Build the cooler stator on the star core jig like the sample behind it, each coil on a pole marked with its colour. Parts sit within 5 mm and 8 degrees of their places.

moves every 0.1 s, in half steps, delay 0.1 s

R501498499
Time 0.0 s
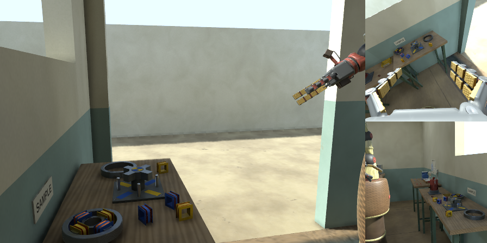C510 R605519497415553499517527595132e660392445

B503498500
B509492500
B518484500
B528476500
B536470500
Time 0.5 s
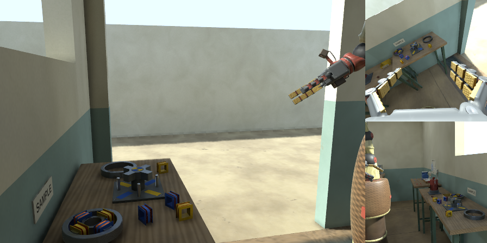C510 R600519500415553500517527595132e656392448

B541465500
R497498500 B545461500
B547460500
B546461500
B544463500
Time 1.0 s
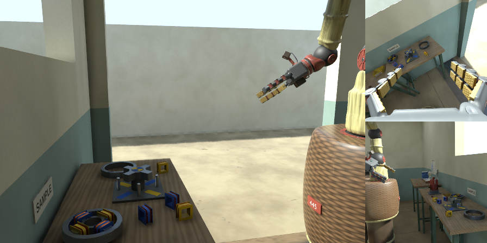C510 R572519518416554499517527595132e632392464

R517494496 B539466500
B533471500
B526478500
B517486500
B507494501
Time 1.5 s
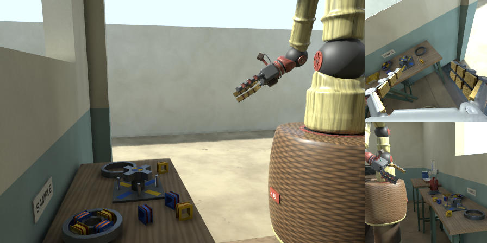C510 R553519531415553499516528595132e610391478

hold
hold
hold
hold
hold
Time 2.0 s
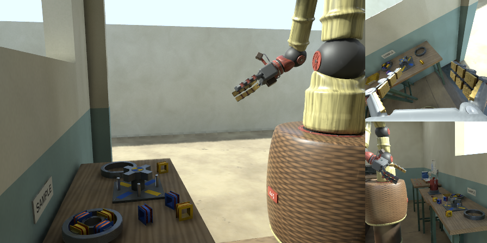C510 R553519531415553499516527595132e608392480

hold
hold
hold
hold
R495498485500498500460
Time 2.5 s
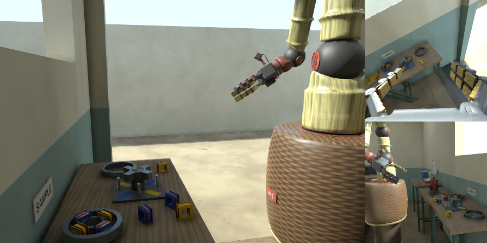C510 R553519532415553499516528595132e608392480

R487498467499492499460
R478498444497478492460
R472498428494462486500
R470500418492450479460
R471502416493442475460
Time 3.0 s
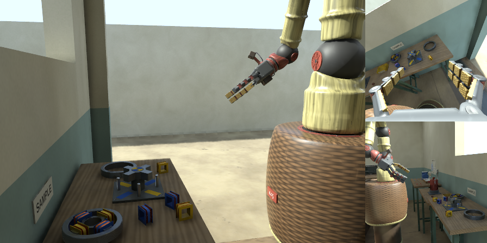C510 R547519519422559481499530595119e605390477

R472500415496438472460
R471498413499438472460
R471500411504440472461
R472500412509440473500
R472498412513442474500
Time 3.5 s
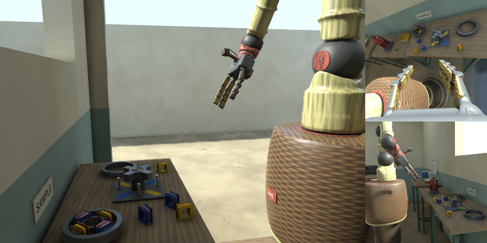C510 R538520496462576447457536583074e594387472

R471498413517442475500
R471500413520442478500
R471500413523442481500
R471498416526444486500
R470498418529446492500
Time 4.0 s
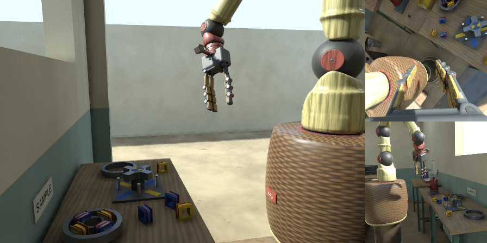C510 R529521472509589455426536557058e584385460

R471498419531448496500
R470498418531448499500
R468498416530448503500
R464500415531446507500
R464500415530446514500
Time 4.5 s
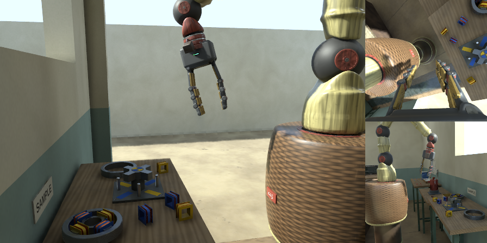C510 R520521450525597494406525524058e581384446

R463500414529446519500
R464498415525446523500
R463498417521448525500
R464498424514456524500
R469498433509466519500
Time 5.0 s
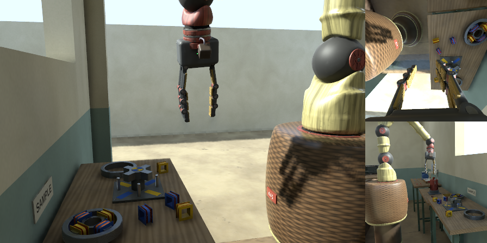C510 R509522426501596528402507479058e582384434

R477498451503480511500
R485498469500490506500
R492498488
R500498497
hold
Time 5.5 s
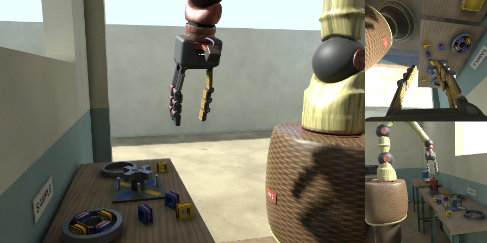C510 R504522415489595531406500466058e581385429

hold
hold
hold
R502496504
R503494506
hold
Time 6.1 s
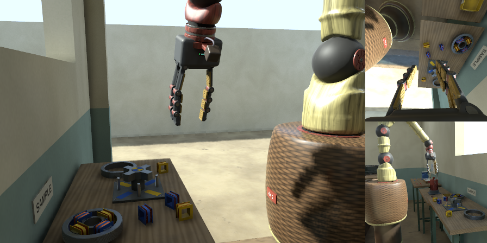C510 R504522415489595530406500466058e581385429

hold
hold
hold
R500502503
R502510504e493512496
R503520503e496524499
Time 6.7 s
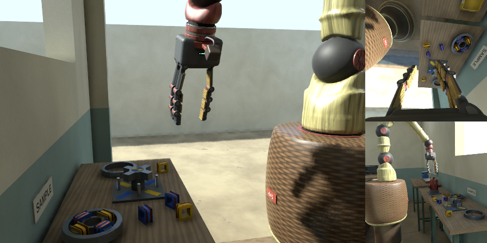C510 R504521416489595530406500466058e581385429

R503530503e494536497
R503540503e491540495
R501544501e488540495
R501538501e491540495
R501534501e494538497
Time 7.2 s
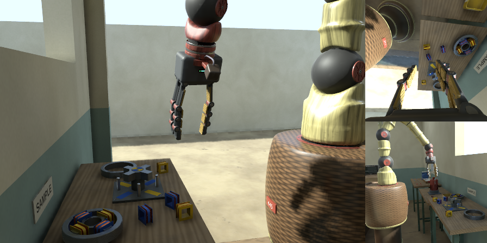C510 R504532416489595530406500466058e580394429

R503532503e496538499
R503532503e496538499
R502532504e496538499
R502532504e496538499
R501532501e496538499
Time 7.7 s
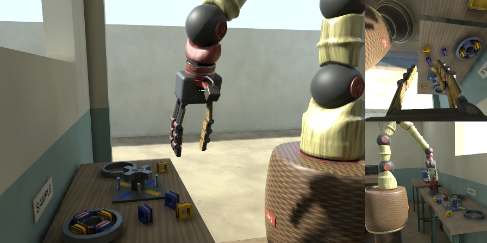C510 R504542416489595530406500466058e580404429

R501536501e493538496
R501534501e494536497
R503532503e496536499
R503530503e496536499
R503530503e496536499
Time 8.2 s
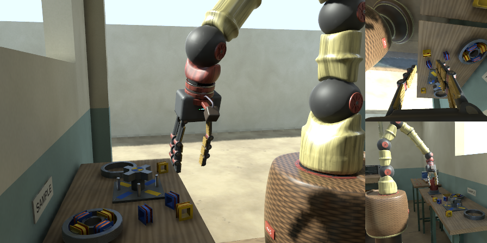C510 R504552416489595530406500466058e580414429

R501530501e496536499
R501534501e494538497
R501534501e494538497
R500532503e496536499
R502530504e496536499
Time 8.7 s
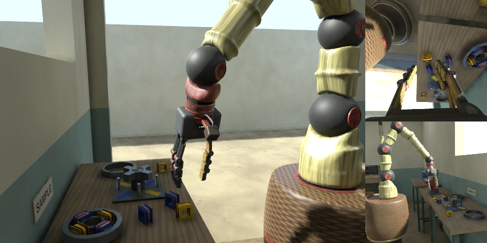C510 R504560416489595530406500466058e580423429

R503532503e496536499
R501532501e494536497
R501528501e497534500
R501518501e503532503
hold
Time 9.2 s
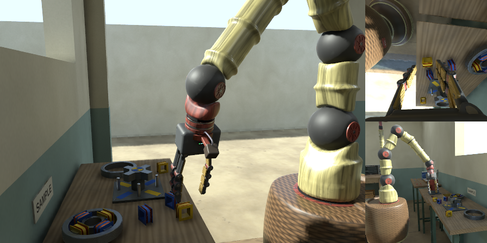C510 R504570416489595530406500466058e580433429

hold
hold
hold
hold
R500506506500498500500
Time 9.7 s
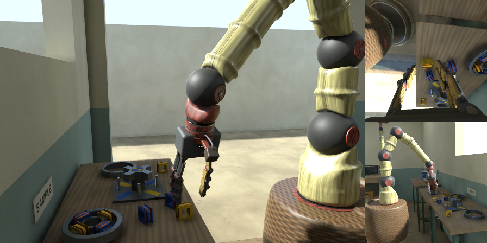C510 R504571416489595530406500466058e581435429

R499516507500496500500
R496532513499492499500
R495542514497490500500
R494542516499494501500
R493534513500498503471
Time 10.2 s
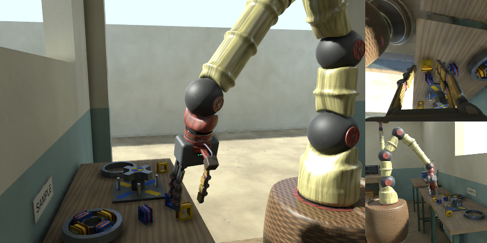C510 R503578418488595529408501461058e577436428

R496526510500498500500
R499516507
R502506504
hold
hold
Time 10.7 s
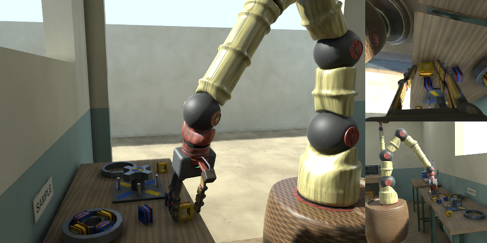C510 R502585420488595529409500460051e573439427

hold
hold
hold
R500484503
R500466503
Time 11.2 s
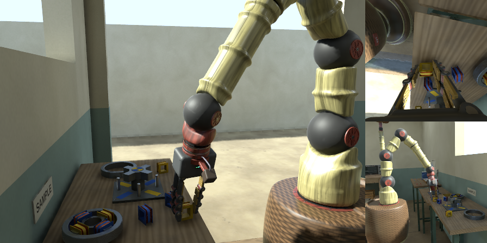C510 R502585420488595529408500460039e573439427

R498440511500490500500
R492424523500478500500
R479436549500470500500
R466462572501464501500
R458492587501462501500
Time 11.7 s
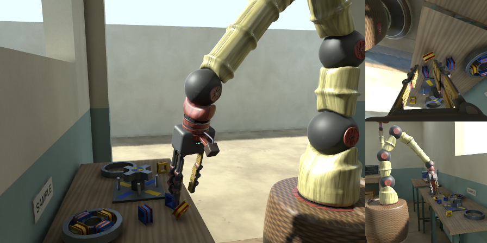C510 R499571425483595526415500447040e584434434

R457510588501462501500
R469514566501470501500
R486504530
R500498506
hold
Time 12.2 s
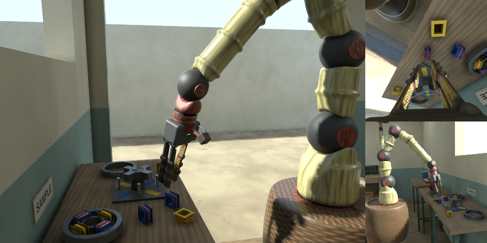C510 R490572443477595520433499426029e583434439

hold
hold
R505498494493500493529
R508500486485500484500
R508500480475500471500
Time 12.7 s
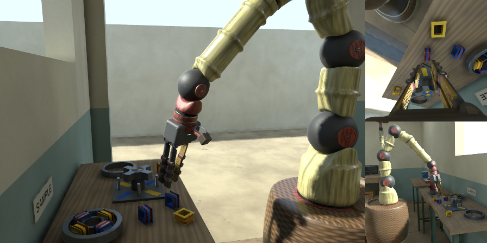C510 R491572442478596519433499426029e582434439

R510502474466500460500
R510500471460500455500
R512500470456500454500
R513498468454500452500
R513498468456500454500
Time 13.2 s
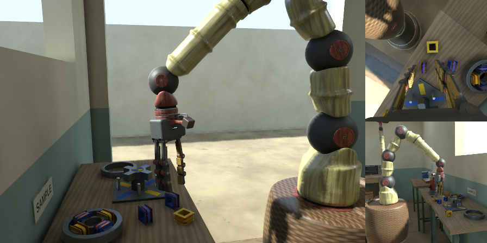C510 R493572435512599489433500426057e566437442

R510498471460500455500
R510496474463500458500
R510496477469500466500
R510498480475500474500
R510498480485502484500
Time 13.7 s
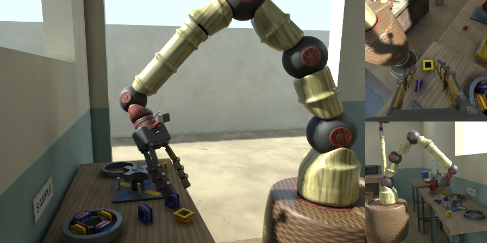C510 R495572427547577458433500425058e543450448

R509500481
R507498487499500499500
hold
hold
hold
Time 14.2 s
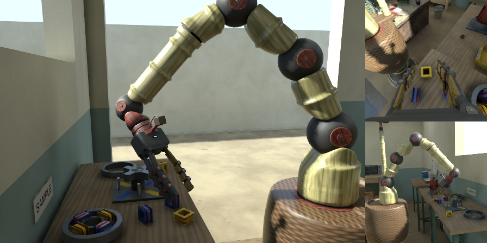C510 R497572423553571453433500426058e538453448

hold
hold
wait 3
R501496499
hold
hold
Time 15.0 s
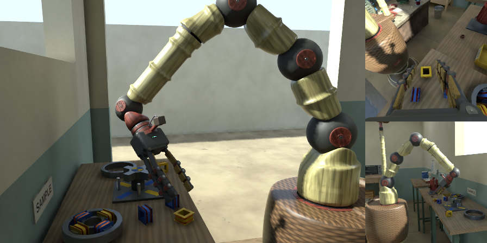C510 R497572423553571453433500426058e538453448

R503498500
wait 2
R503504500
R506514500
R508530497
R511540494
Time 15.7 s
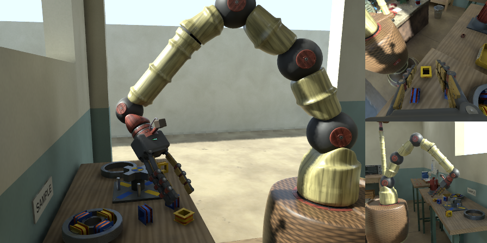C510 R497575423553571453433500426058e538453448

R511540494
R510534495500500500471
R507524498
R507516498
R506506500
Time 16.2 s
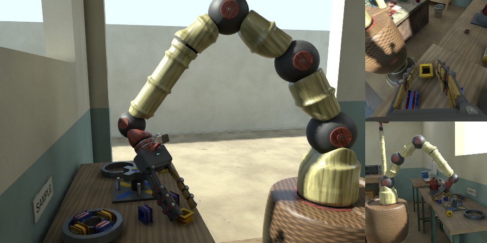C510 R499584421553570453433500426057e533458448

hold
hold
hold
hold
hold
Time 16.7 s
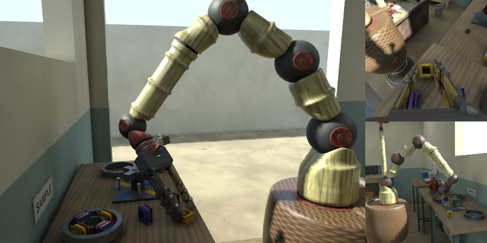C510 R499586421553570453433500426039e533458448

R501478501
R501460501503500506500
R499446507516498521500
R499440513530496536500
R495444523540494545500
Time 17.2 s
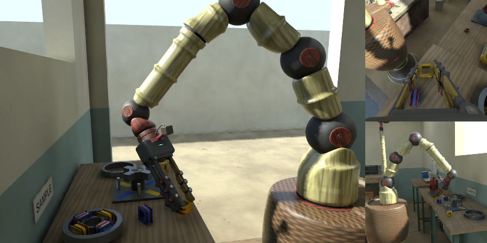C510 R499579422548576456433500425039e541452447

R493456534543494548500
R486472544542494549500
R482484555542494549500
R483494560542494552500
R483500557542494552500
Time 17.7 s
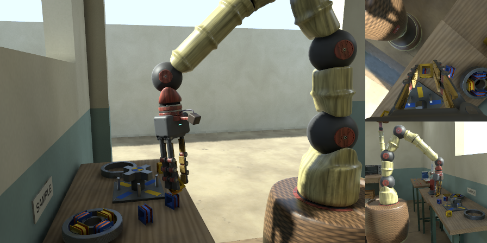C510 R496569432510599492437500422039e572435440

R486504550536494547500
R485504543531494543500
R485506540530496538500
R486508536527496536500
R486510533525496534500
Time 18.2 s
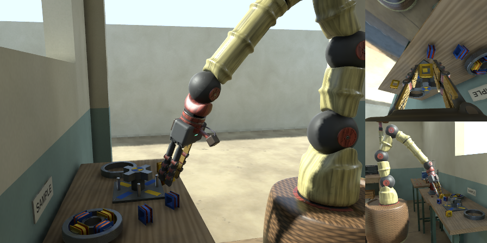C510 R492571445468592523441500419039e588433439

R484512532524496536500
R476520529521496533500
R471524525517498526500
R473516521509498514500
R479506516
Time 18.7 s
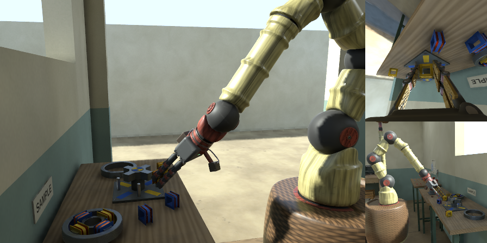C510 R485576452442571539444500417039e592446439

R492500512501500501500
hold
hold
hold
hold
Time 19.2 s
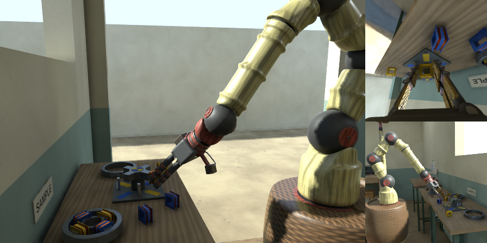C510 R483577454441570539444500417039e591448439

hold
hold
R500496503
R497498503
R494500503499500499500
R493500505
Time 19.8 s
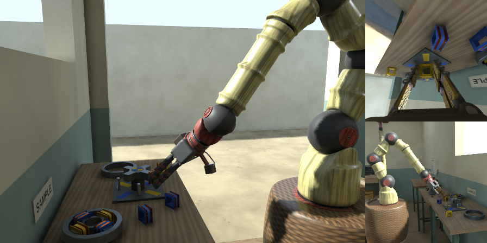C510 R483577454441571539444500417039e590448439

R492496506
R493496507
R492496509
R492496509
R492498509
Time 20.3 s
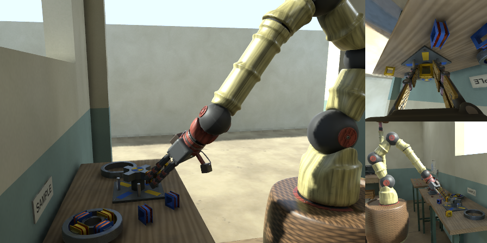C510 R480577455442571539444500417039e588448439

R492498509
R493498507
R493498507
R492498509
R490498507
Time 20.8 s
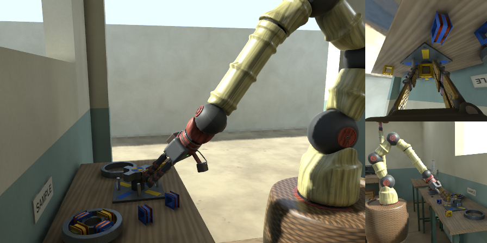C510 R478577457442571539444500417039e587449439

R490498507
R493498507
R495498506
hold
R500498503
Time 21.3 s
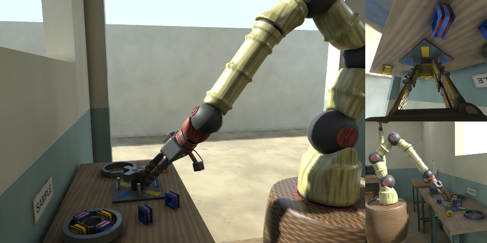C510 R475577459442571539444500417039e585449439

hold
hold
R500498503499500501514
hold
hold
hold
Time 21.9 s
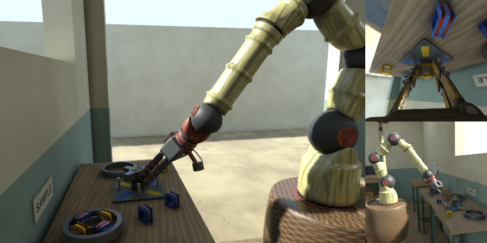C510 R475577459441571539444499417039e585449440

R501498501
hold
hold
hold
R501490501
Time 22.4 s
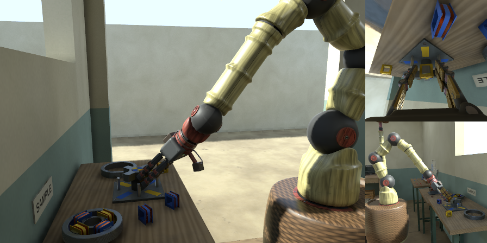C510 R475577459441571539444499417053e585449440

R501476501
R501454501499500499500
R503426506498502496500e540476504
R504420522495510493505
R512444558490520488500
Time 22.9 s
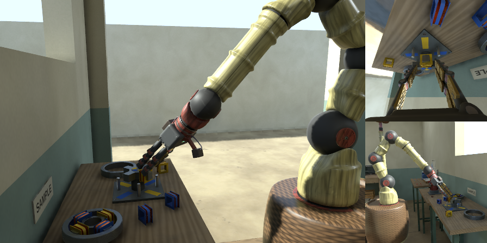C510 R475565460443572539443499418053e591445440

R514480589485526481500
R516506604484530479500
R519518607482532481500
R520518605481530482500
R520518603481528482500
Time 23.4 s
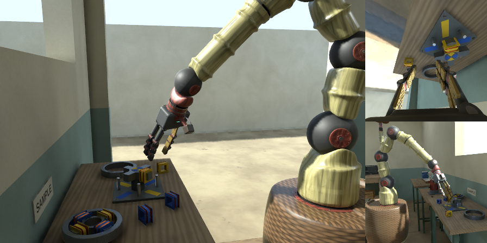C510 R479564484466586538425499434058e585438444

R517518594484528485500
R515518581485524489500
R510516566490516493500
R506516546496508496500
R504516525
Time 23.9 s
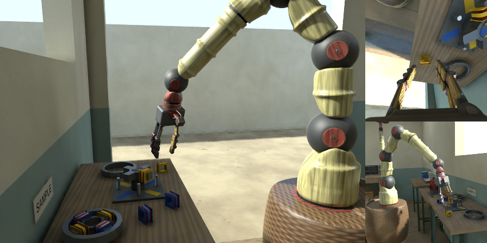C510 R482569507482594530413499451058e572439455

R500512511
hold
R503498500
R504496498
hold
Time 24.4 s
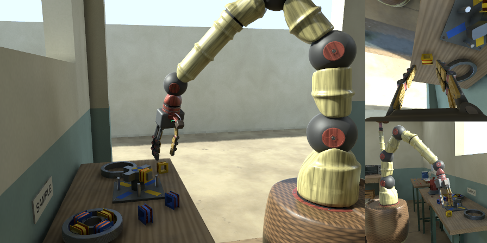C510 R482572509483594530413500451058e570440457

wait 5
R501496499
hold
R503496497
R503496497
hold
hold
R500502500500502500500
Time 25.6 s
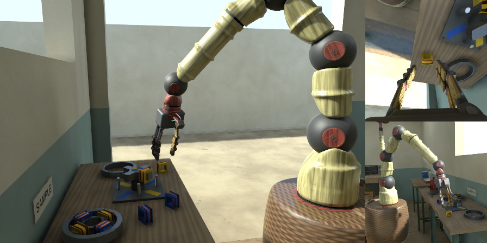C510 R482572509483594530413500451058e570440457

R497512503
R495526509
R492536512
R492538512501502501500
R492534512501502501471
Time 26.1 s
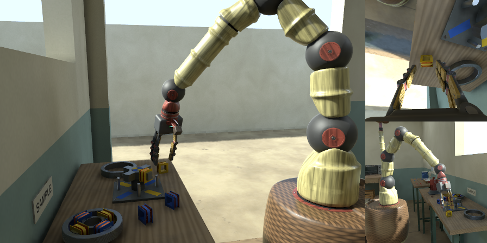C510 R480579511483594531412500452058e565443459

R496524507
R496514504
R499506501
hold
hold
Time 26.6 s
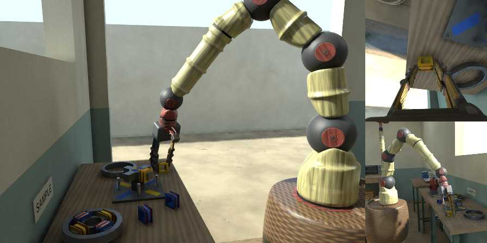C510 R479584513483594531412500453048e560446461

hold
hold
hold
R500482497
R494468492500498500500
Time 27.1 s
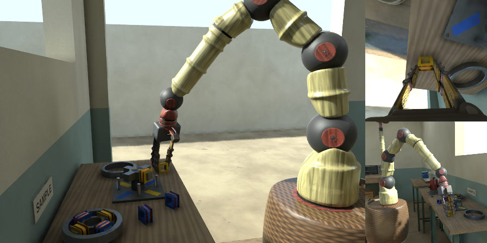C510 R479584513483594531412500453039e560446461

R473458473500490500500
R451460455500482500500
R434470442500474500500
R427484435500468500500
R425488434499466501500
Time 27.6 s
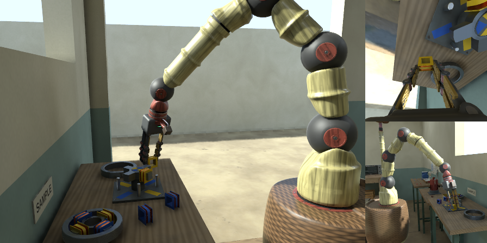C510 R467576503479594529420501440039e560445458

R425490434499466501500
R429490435499466501500
R435490438499468501500
R452490443499478501500
R472492450499486501500
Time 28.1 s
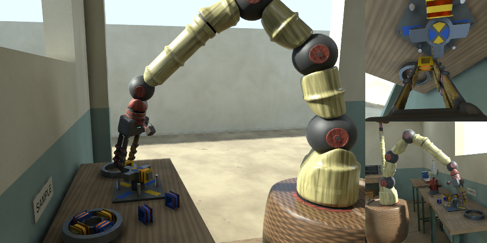C510 R449574487472594521440501420039e552447454

R493494463
R506494479
R508496491
hold
R503498500
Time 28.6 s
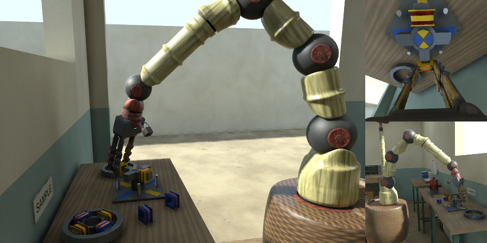C510 R446574478470594519445500416039e551447451

hold
hold
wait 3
R504498501
R506498500
R510498495
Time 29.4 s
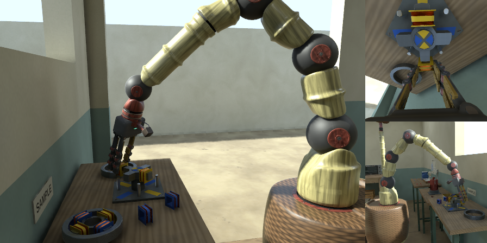C510 R446574479471594519445500416039e551447451

R512496492
R512496492500502500500
R511496494
R511498494500500500500
R511498494
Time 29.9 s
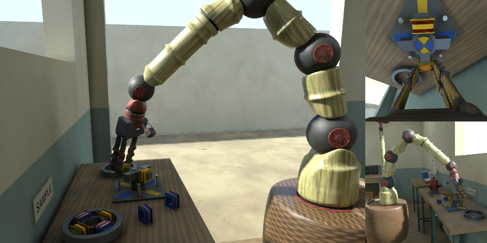C510 R449574477471594519444500417039e553447450

R513498495
R514498494
R512498492
R511498494
R511498494
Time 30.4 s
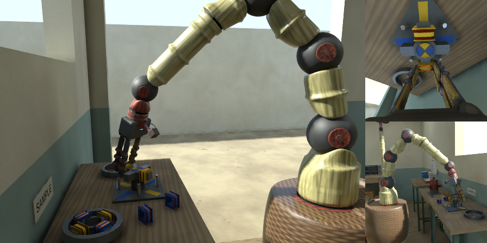C510 R451574475471594519445500417039e555446449

R511498494
R510498495
hold
hold
R503498500500500500514
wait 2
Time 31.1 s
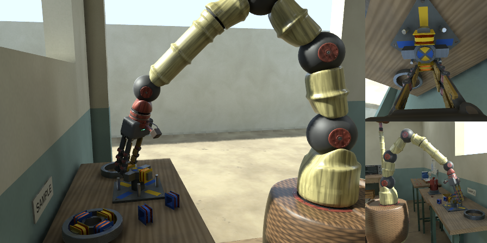C510 R453574474471594520445500417039e556445449

hold
hold
R500496500
hold
hold
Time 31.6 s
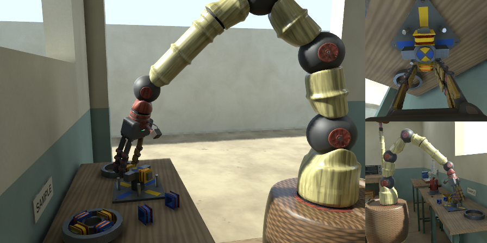C510 R453574474471594519445500417053e556445449

hold
R503484500
R503468500
R503440494500496500500
R507418487500490500505
R518430462500472500500
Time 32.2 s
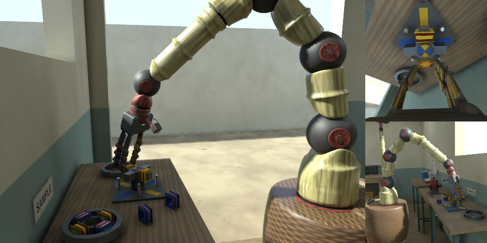C510 R453568474470594519446500416053e560443448

R531464434500452500500
R538498418499440499500
R540516415499436499500
R540524415499436499500
R540526415499438499500
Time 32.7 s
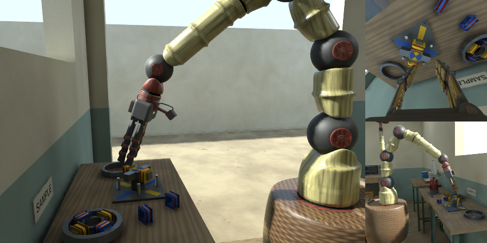C510 R461560457465594505486500401058e572437445

R540524415499438499500
R542524413499436499500
R541522418497438500500
R538522426497444500500
R534520436499458499500e487502491
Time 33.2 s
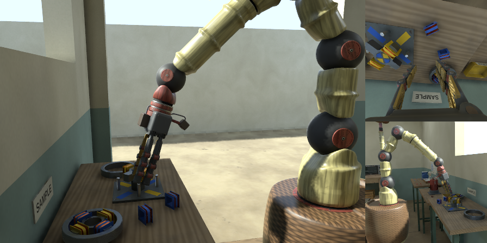C510 R470566436468594488537501407058e576437442

R528514447499474499500
R520510461499486499500
R515508475
R509502487499498501500
hold
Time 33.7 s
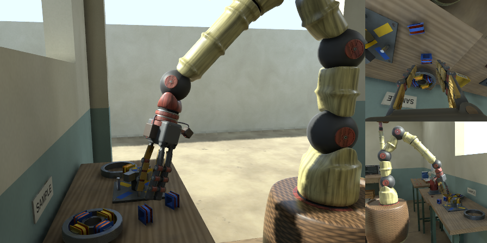C510 R477571420473594479562500421058e575437440

hold
hold
hold
hold
R501496501
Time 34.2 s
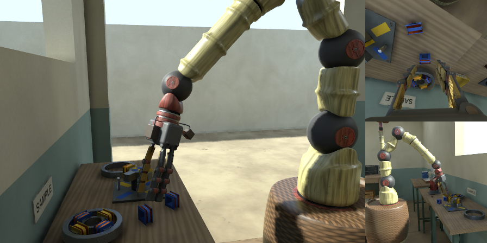C510 R477571420473594479562500421058e575437440

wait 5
R502498504
hold
hold
hold
R499504501
R496514499500502500500
R491530498
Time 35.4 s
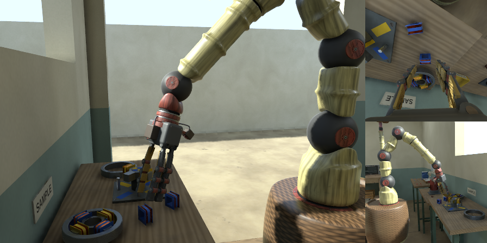C510 R477572420473594479562500421058e575438440

R488538495500502500500
R488540495
R488532495500502500471
R494524497
R496514499499500501500
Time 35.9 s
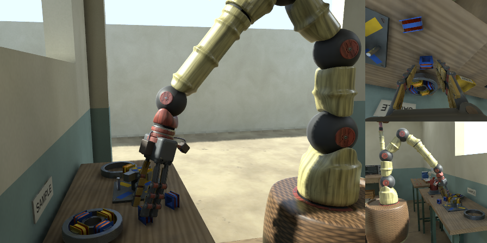C510 R474581419473594479561500421058e566442439

hold
hold
hold
R501498501
hold
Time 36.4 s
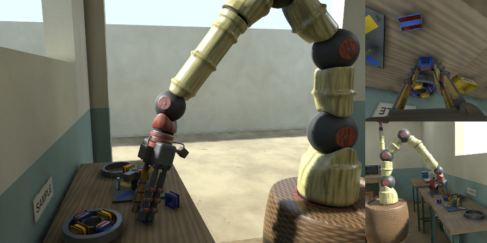C510 R473584418473594479560500420039e564443438

hold
R501482501
R497464506500498500500
R483444525500490500500
R462440547500482500500
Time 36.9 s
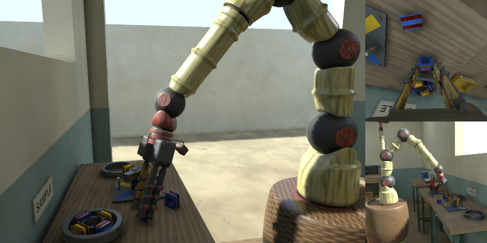C510 R473581418473594479561500421039e566442439

R445458566500476500500
R434484578500474500500
R433500582500472500500
R438502579500474503500
R456500571502480504500
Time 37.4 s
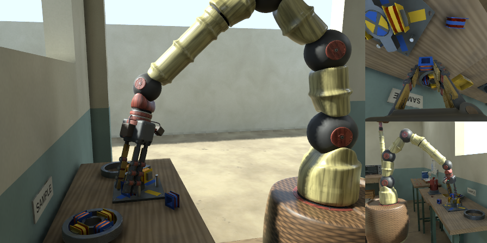C510 R458574436480594473577498436039e556445446

R474498560502488504500
R492496544501494501500
R503496527
R506498511
hold
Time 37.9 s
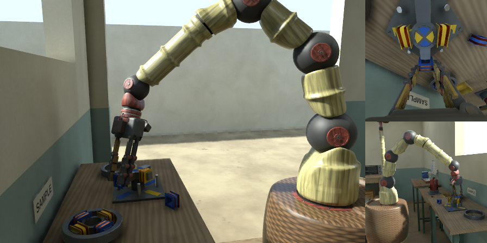C510 R451574450481594471584500445039e550449453

hold
R501496499
hold
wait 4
R503496497
hold
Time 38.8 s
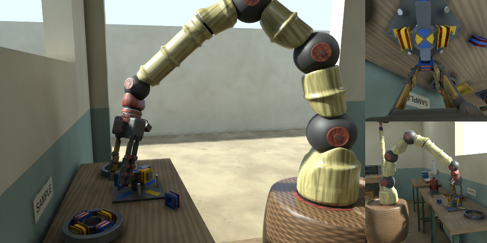C510 R451574451481594471584500445039e550449453

hold
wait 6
R503496503
R504496504
R506496505
R507496507
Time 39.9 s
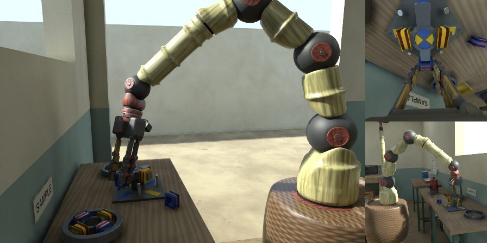C510 R452574451481594471584500445039e550449453

R507496510501502501500
R507496510
R507496510500500500500
R507496510
R507496510
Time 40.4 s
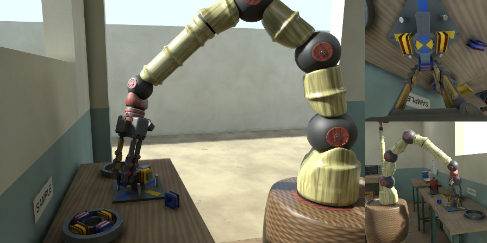C510 R453574453481594472583500445039e551448454

R509496508
R509496508
R509496508
R507498510
R507498510
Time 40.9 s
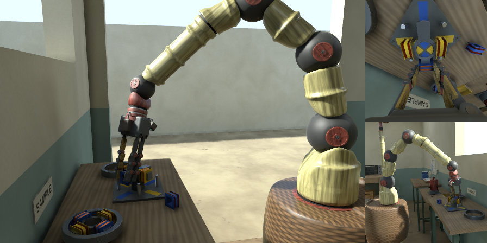C510 R455574456481594472583500445039e552448455

R510498509
R510498509
hold
hold
hold
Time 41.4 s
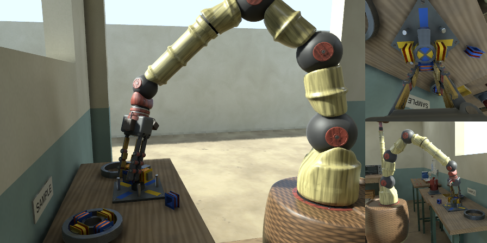C510 R457574458481594472583500445039e553448456

R501498499500500500514
hold
hold
hold
hold
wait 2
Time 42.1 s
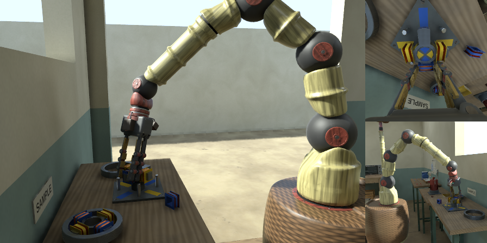C510 R456574458481594472583500445049e553448456

hold
R503488500
R503470500
R504446498
R510418498500504500500
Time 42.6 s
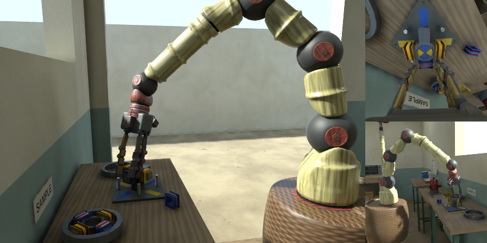C510 R457570458481594472583500445053e554447455

R531422490500508500505
R567464477500512500500
R594510469501516499500
R603530467501516499500
R601534468501516499500
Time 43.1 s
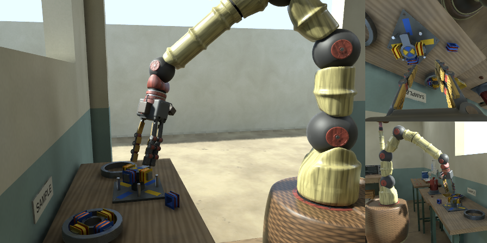C510 R472561453478594474577501436055e571439451

R594534469500516497500
R584530474500512497500
R568526479500508497500
R552518485
R535512491499502499500
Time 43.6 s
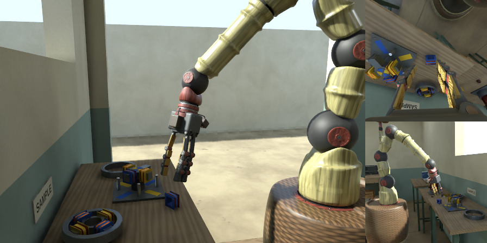C510 R494570446476594478569500428058e587436446

R520504496
R510500498
hold
hold
hold
hold
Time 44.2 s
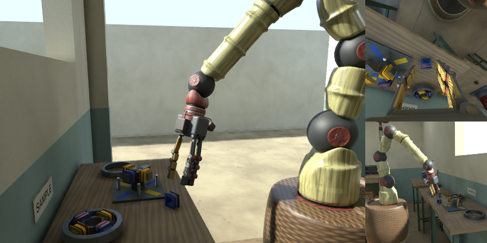C510 R498572445476594477569500427058e590436445

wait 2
R499504499
R496514496
R493528493501498499500e465506503
R491538492e453510503
R490542491e456512503
R491536492501500501471e463514502
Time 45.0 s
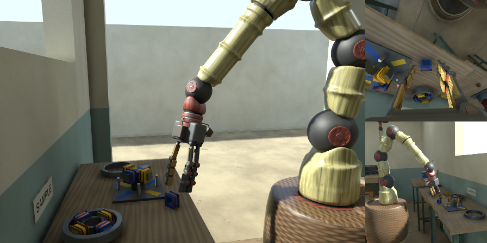C510 R496576444477595478569500428058e584437446

R497524494e475512501
R500514497e482508502
Re487504502
hold
hold
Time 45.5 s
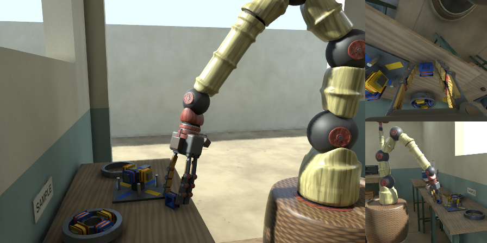C510 R494585442477595478569500428054e578439446

hold
R500498500
hold
hold
hold
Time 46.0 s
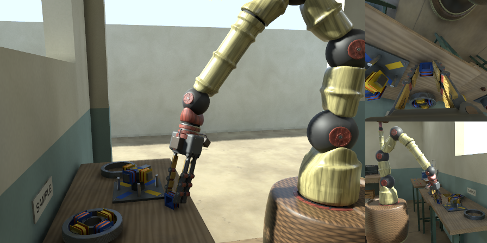C510 R494584442477595478569500428039e578439446

hold
R503482506
R503466514
R503456544499496501500
R503458576499492501500
R500470598499488499500
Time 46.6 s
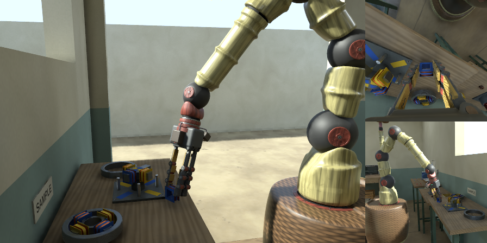C510 R494579446477595478570501429039e582438447

R494484606501486499500
R483492607501486499500
R472492602500486500500
R454492594501486501500
R442494580501486501500
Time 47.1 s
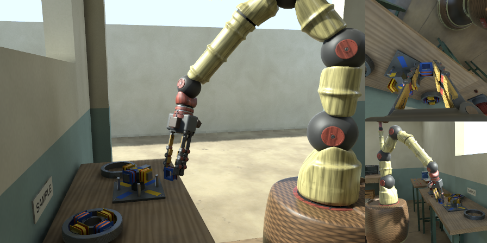C510 R491575473480594473579499438039e575440457

R439498558501490501500
R445498536501494501500
R461496510
R478494491
R492496488
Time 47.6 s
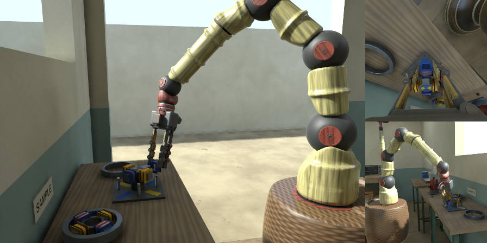C510 R476574487483594472583499445039e562446466

hold
hold
hold
hold
hold
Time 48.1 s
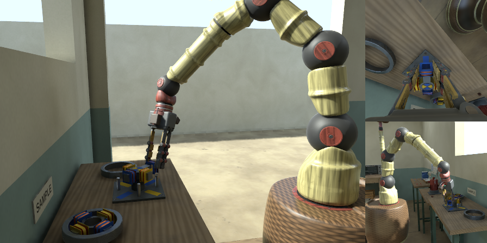C510 R475574486482594472583500445039e562446465

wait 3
R501496499
R498496496501500501500
R498496493
R498496490
R497496489
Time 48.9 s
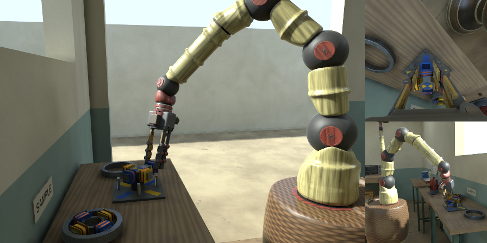C510 R474574485482595473583500445039e562446465

R497496489
R495496490
R495496490
R495498487
R495498487
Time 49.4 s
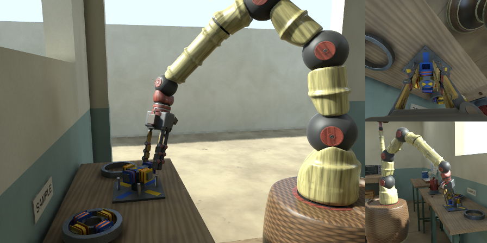C510 R473574483482594473583500445039e561446464

R495498487
R497498489
R495498490
R495498490
R497498489
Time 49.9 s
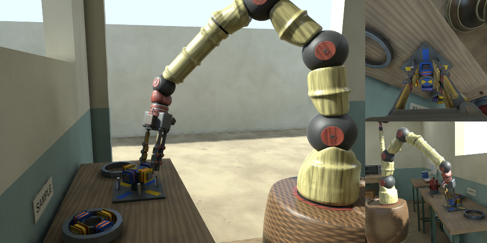C510 R471574480482594473583500445039e561446463

R497498489
R498498493
hold
hold
R501498499500498500514
hold
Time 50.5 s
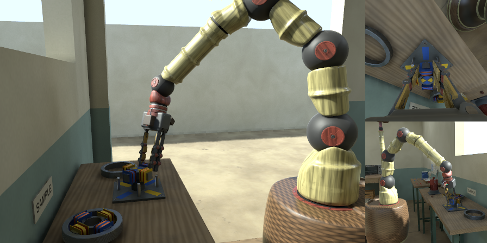C510 R470574478482594473583500445039e560446462

hold
hold
hold
hold
hold
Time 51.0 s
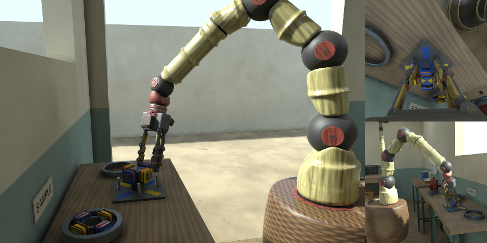C510 R470575478482594473584500445053e560446463

hold
R501492499
R501476499
R501454499503504500500
R500426500504512498500
R492418503506524497479
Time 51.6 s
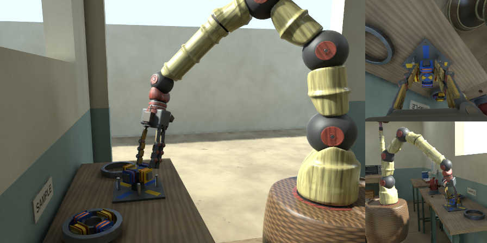C510 R470571479482595473584500445053e562444461

R468446517507542493500
R447484525508556488500
R438512529509560487500
R436520531509562487500
R442522531509562487500
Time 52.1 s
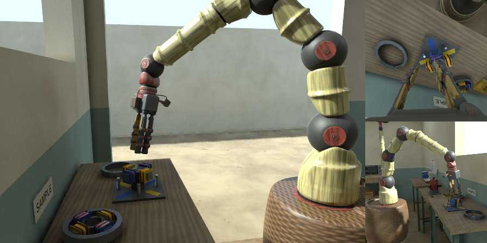C510 R461559483481597486559500419047e560444459

R442522531507562487500
R440524529504562487500
R442522528502562486500
R447522528501558487500
R453522525500550489500
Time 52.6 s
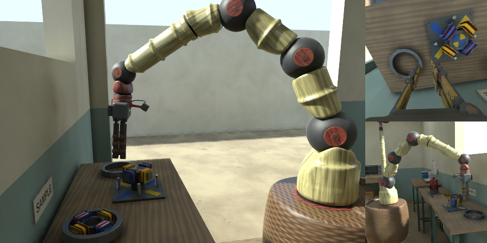C510 R443567492493600500499500400032e540455463

R460524520500538492500
R468524514500526497500
R482520508500512500500
R493512502
R500504500
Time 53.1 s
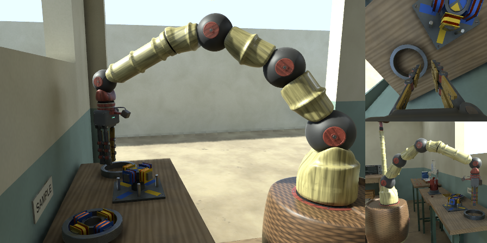C510 R432575497501600500469500405032e527468467

hold
hold
hold
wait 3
R503508497
R506520497
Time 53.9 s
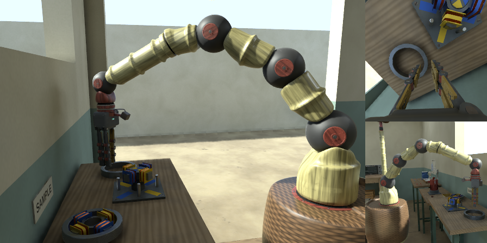C510 R432576497500600500469500405032e526468467

R507536498
R506544500
R504546498
R503536497
R503522497500500500500
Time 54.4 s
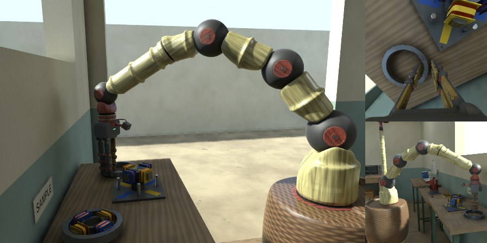C510 R433585497500600500469500405032e524472468

R504512498
R504508498500500500490
R504508498500500500490
R504508498500500500490
hold
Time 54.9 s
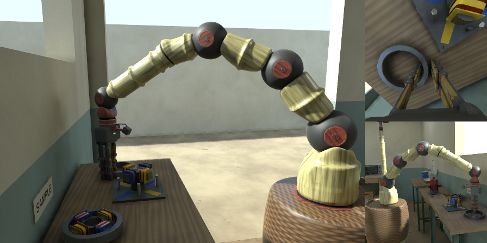C510 R432589497500600500469500405032e523473468

hold
R503508497499500499473
hold
R503506497500500500500
hold
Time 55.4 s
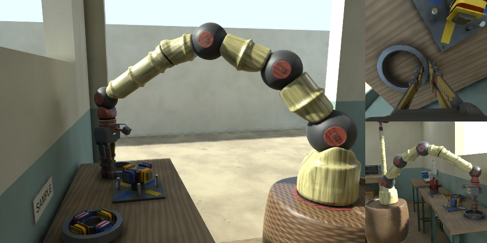C510 R432589498500600500469500405014e523474468

hold
hold
hold
R506496497494498500500
R506486500486498503500
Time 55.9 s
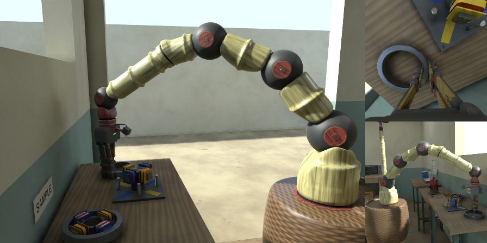C510 R432589498500600500468500405013e523473468

R507470504476498505500
R507454507469500510500
R506450511465502511500
R506452514465502511500
R506454517468500511500
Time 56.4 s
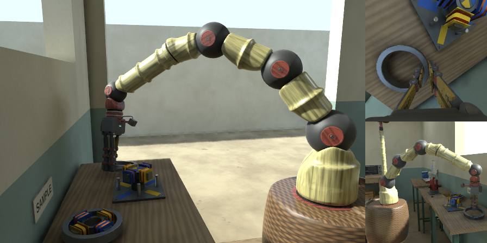C510 R434582499493597475470475408013e527472476

R506456517468500511500
R508456521465500511500
R509456522465500511500
R511446521468500511500
R515436511471498511500
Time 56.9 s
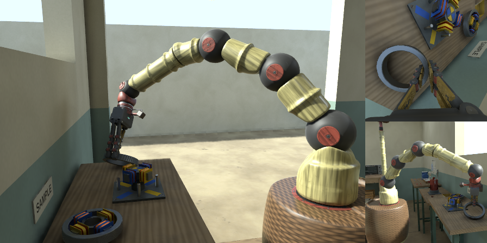C510 R435573504485585449474447419013e530475488

R526434481482492508500
R539442452493484502500
R545450433501476499500
R547460432503472500500
R547470432503470500500
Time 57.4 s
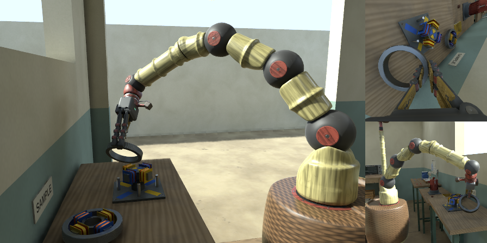C510 R444560495489575435487434426013e535470488

R548472433501470499500
R550472431501470499500
R550472431503472500500
R550472431503472500500
R545472436503474500500
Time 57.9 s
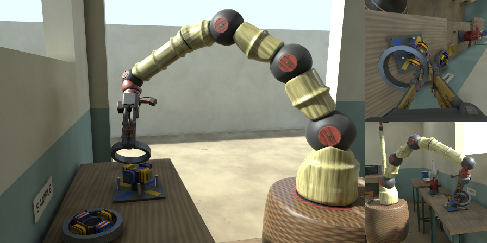C510 R456555476506575434506433426013e538462478

R537474445501482501500
R526478454501490501500
R516482468
R510486480
R505488491503500500500
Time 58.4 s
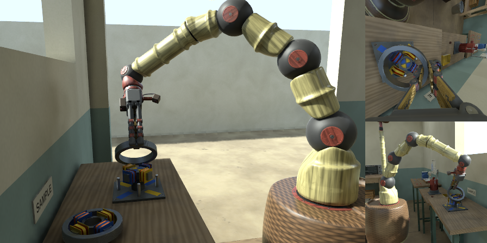C510 R464551464514574435515433427013e542456470

R503490497
R501492499504500501500
R503492500
hold
hold
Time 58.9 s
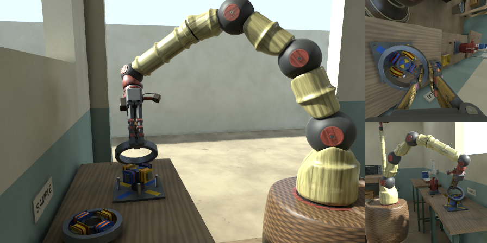C510 R464551463514575435515434427013e543455469

hold
R501498501504500501500
R501504501506500500500
R501512499507500501500
R501516496511500502500
R507516487517500502500
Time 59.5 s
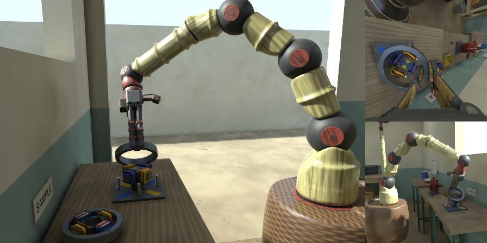C510 R464553463514576437515435425013e543455469

R508514480523500505500
R508512477527500506500
R508510480529500507500
R505510483530500506500
R505512483530500506500
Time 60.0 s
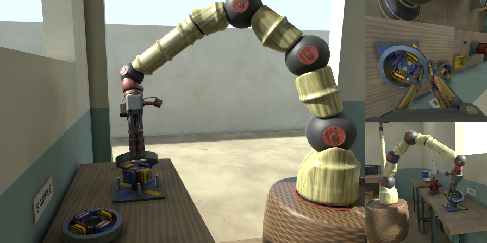C510 R465559459510588453517452414013e547450461

R505514483530498506500
R505514486530498506500
R505512488527500506500
R505508491523500505500
R504504493517500505500
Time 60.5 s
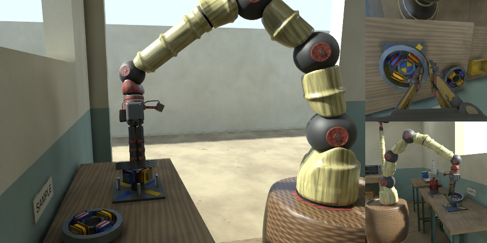C510 R465565455506597477519476405014e552447452

R504498496511500502500
R503494497507500501500
hold
hold
hold
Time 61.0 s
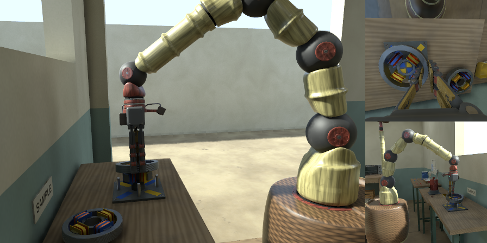C510 R466568454504599485520484403014e554446450

hold
R501494499504500501500
R503498497509500502500
R503500494511500502500
R503500494513500504500
R503500494513500504500
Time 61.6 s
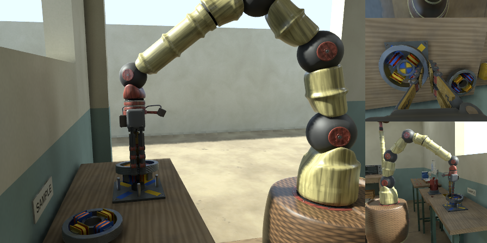C510 R466569453503599490520490403014e554446449

R503500494513500504500
R501502496513500504500
R503502497513500504500
R503502497513500504500
R503502497511500502500
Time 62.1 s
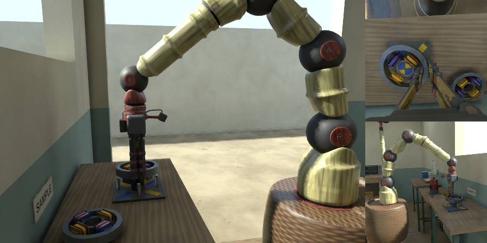C510 R466572452501600500520500402014e554446446

R501502499511500502500
R503504500
R503504500
R501502501
R501502501
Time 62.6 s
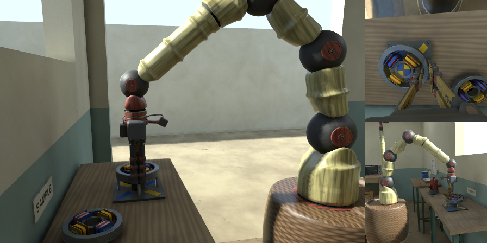C510 R466575452500600505520505402014e554446444

R501502501
R501502501
R503504503
hold
hold
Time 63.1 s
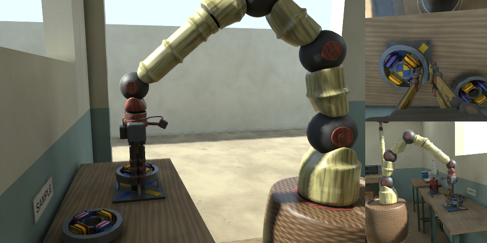C510 R466576452500600505520505402014e553447444

R503504500
R504510498500500500510
R504510498500500500505
hold
hold
R503496500
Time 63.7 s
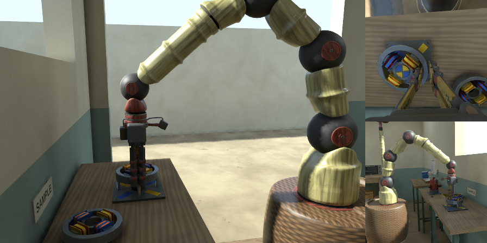C510 R466577452500600504519504402016e552448445

R504484501
R504472501
R503454500
R504436501
R516428506498506509500
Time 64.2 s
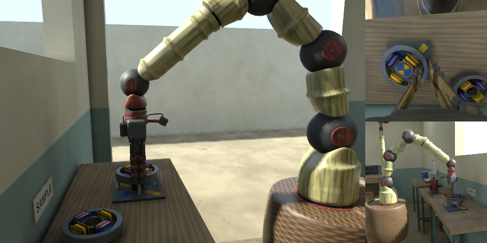C510 R466573452499600505520505402019e555446444

R529428513495514517540
R548438522494518521540
R561450529494520524540
R564460531494518524540
R561462529495518523540
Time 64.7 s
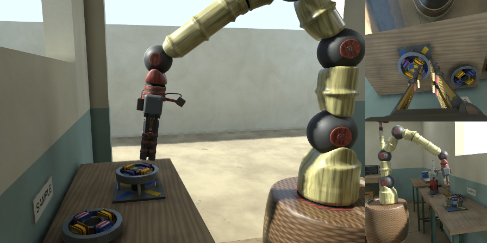C510 R473557455487599502509503400019e578436445

R552468526498516520540
R543474521499512516540
R530480514500506508540
R522486509500502503540
R510492507500502500540
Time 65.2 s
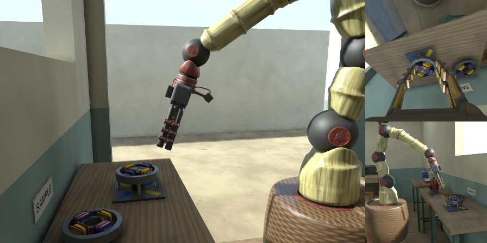C510 R488548462467594502494501400062e601433443

R506496503500500500534
hold
R503496500
hold
hold
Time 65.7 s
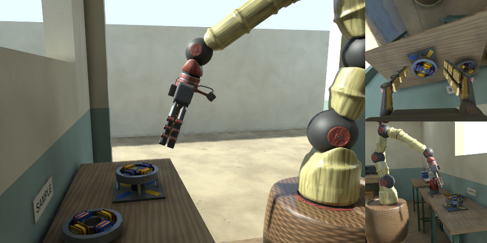C510 R489548463467594502494500400105e603433442

hold
hold
R501498501
hold
hold
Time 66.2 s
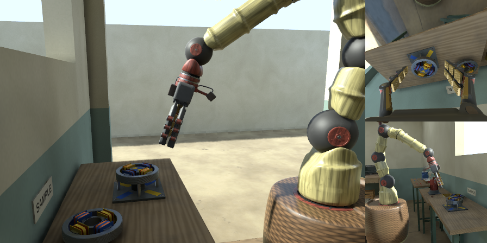C510 R489547463467594502494501400105e603433442

hold
R501496501
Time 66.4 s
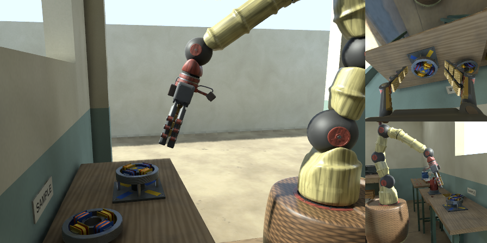C510 R489548463467594502494501400105e603433443

done
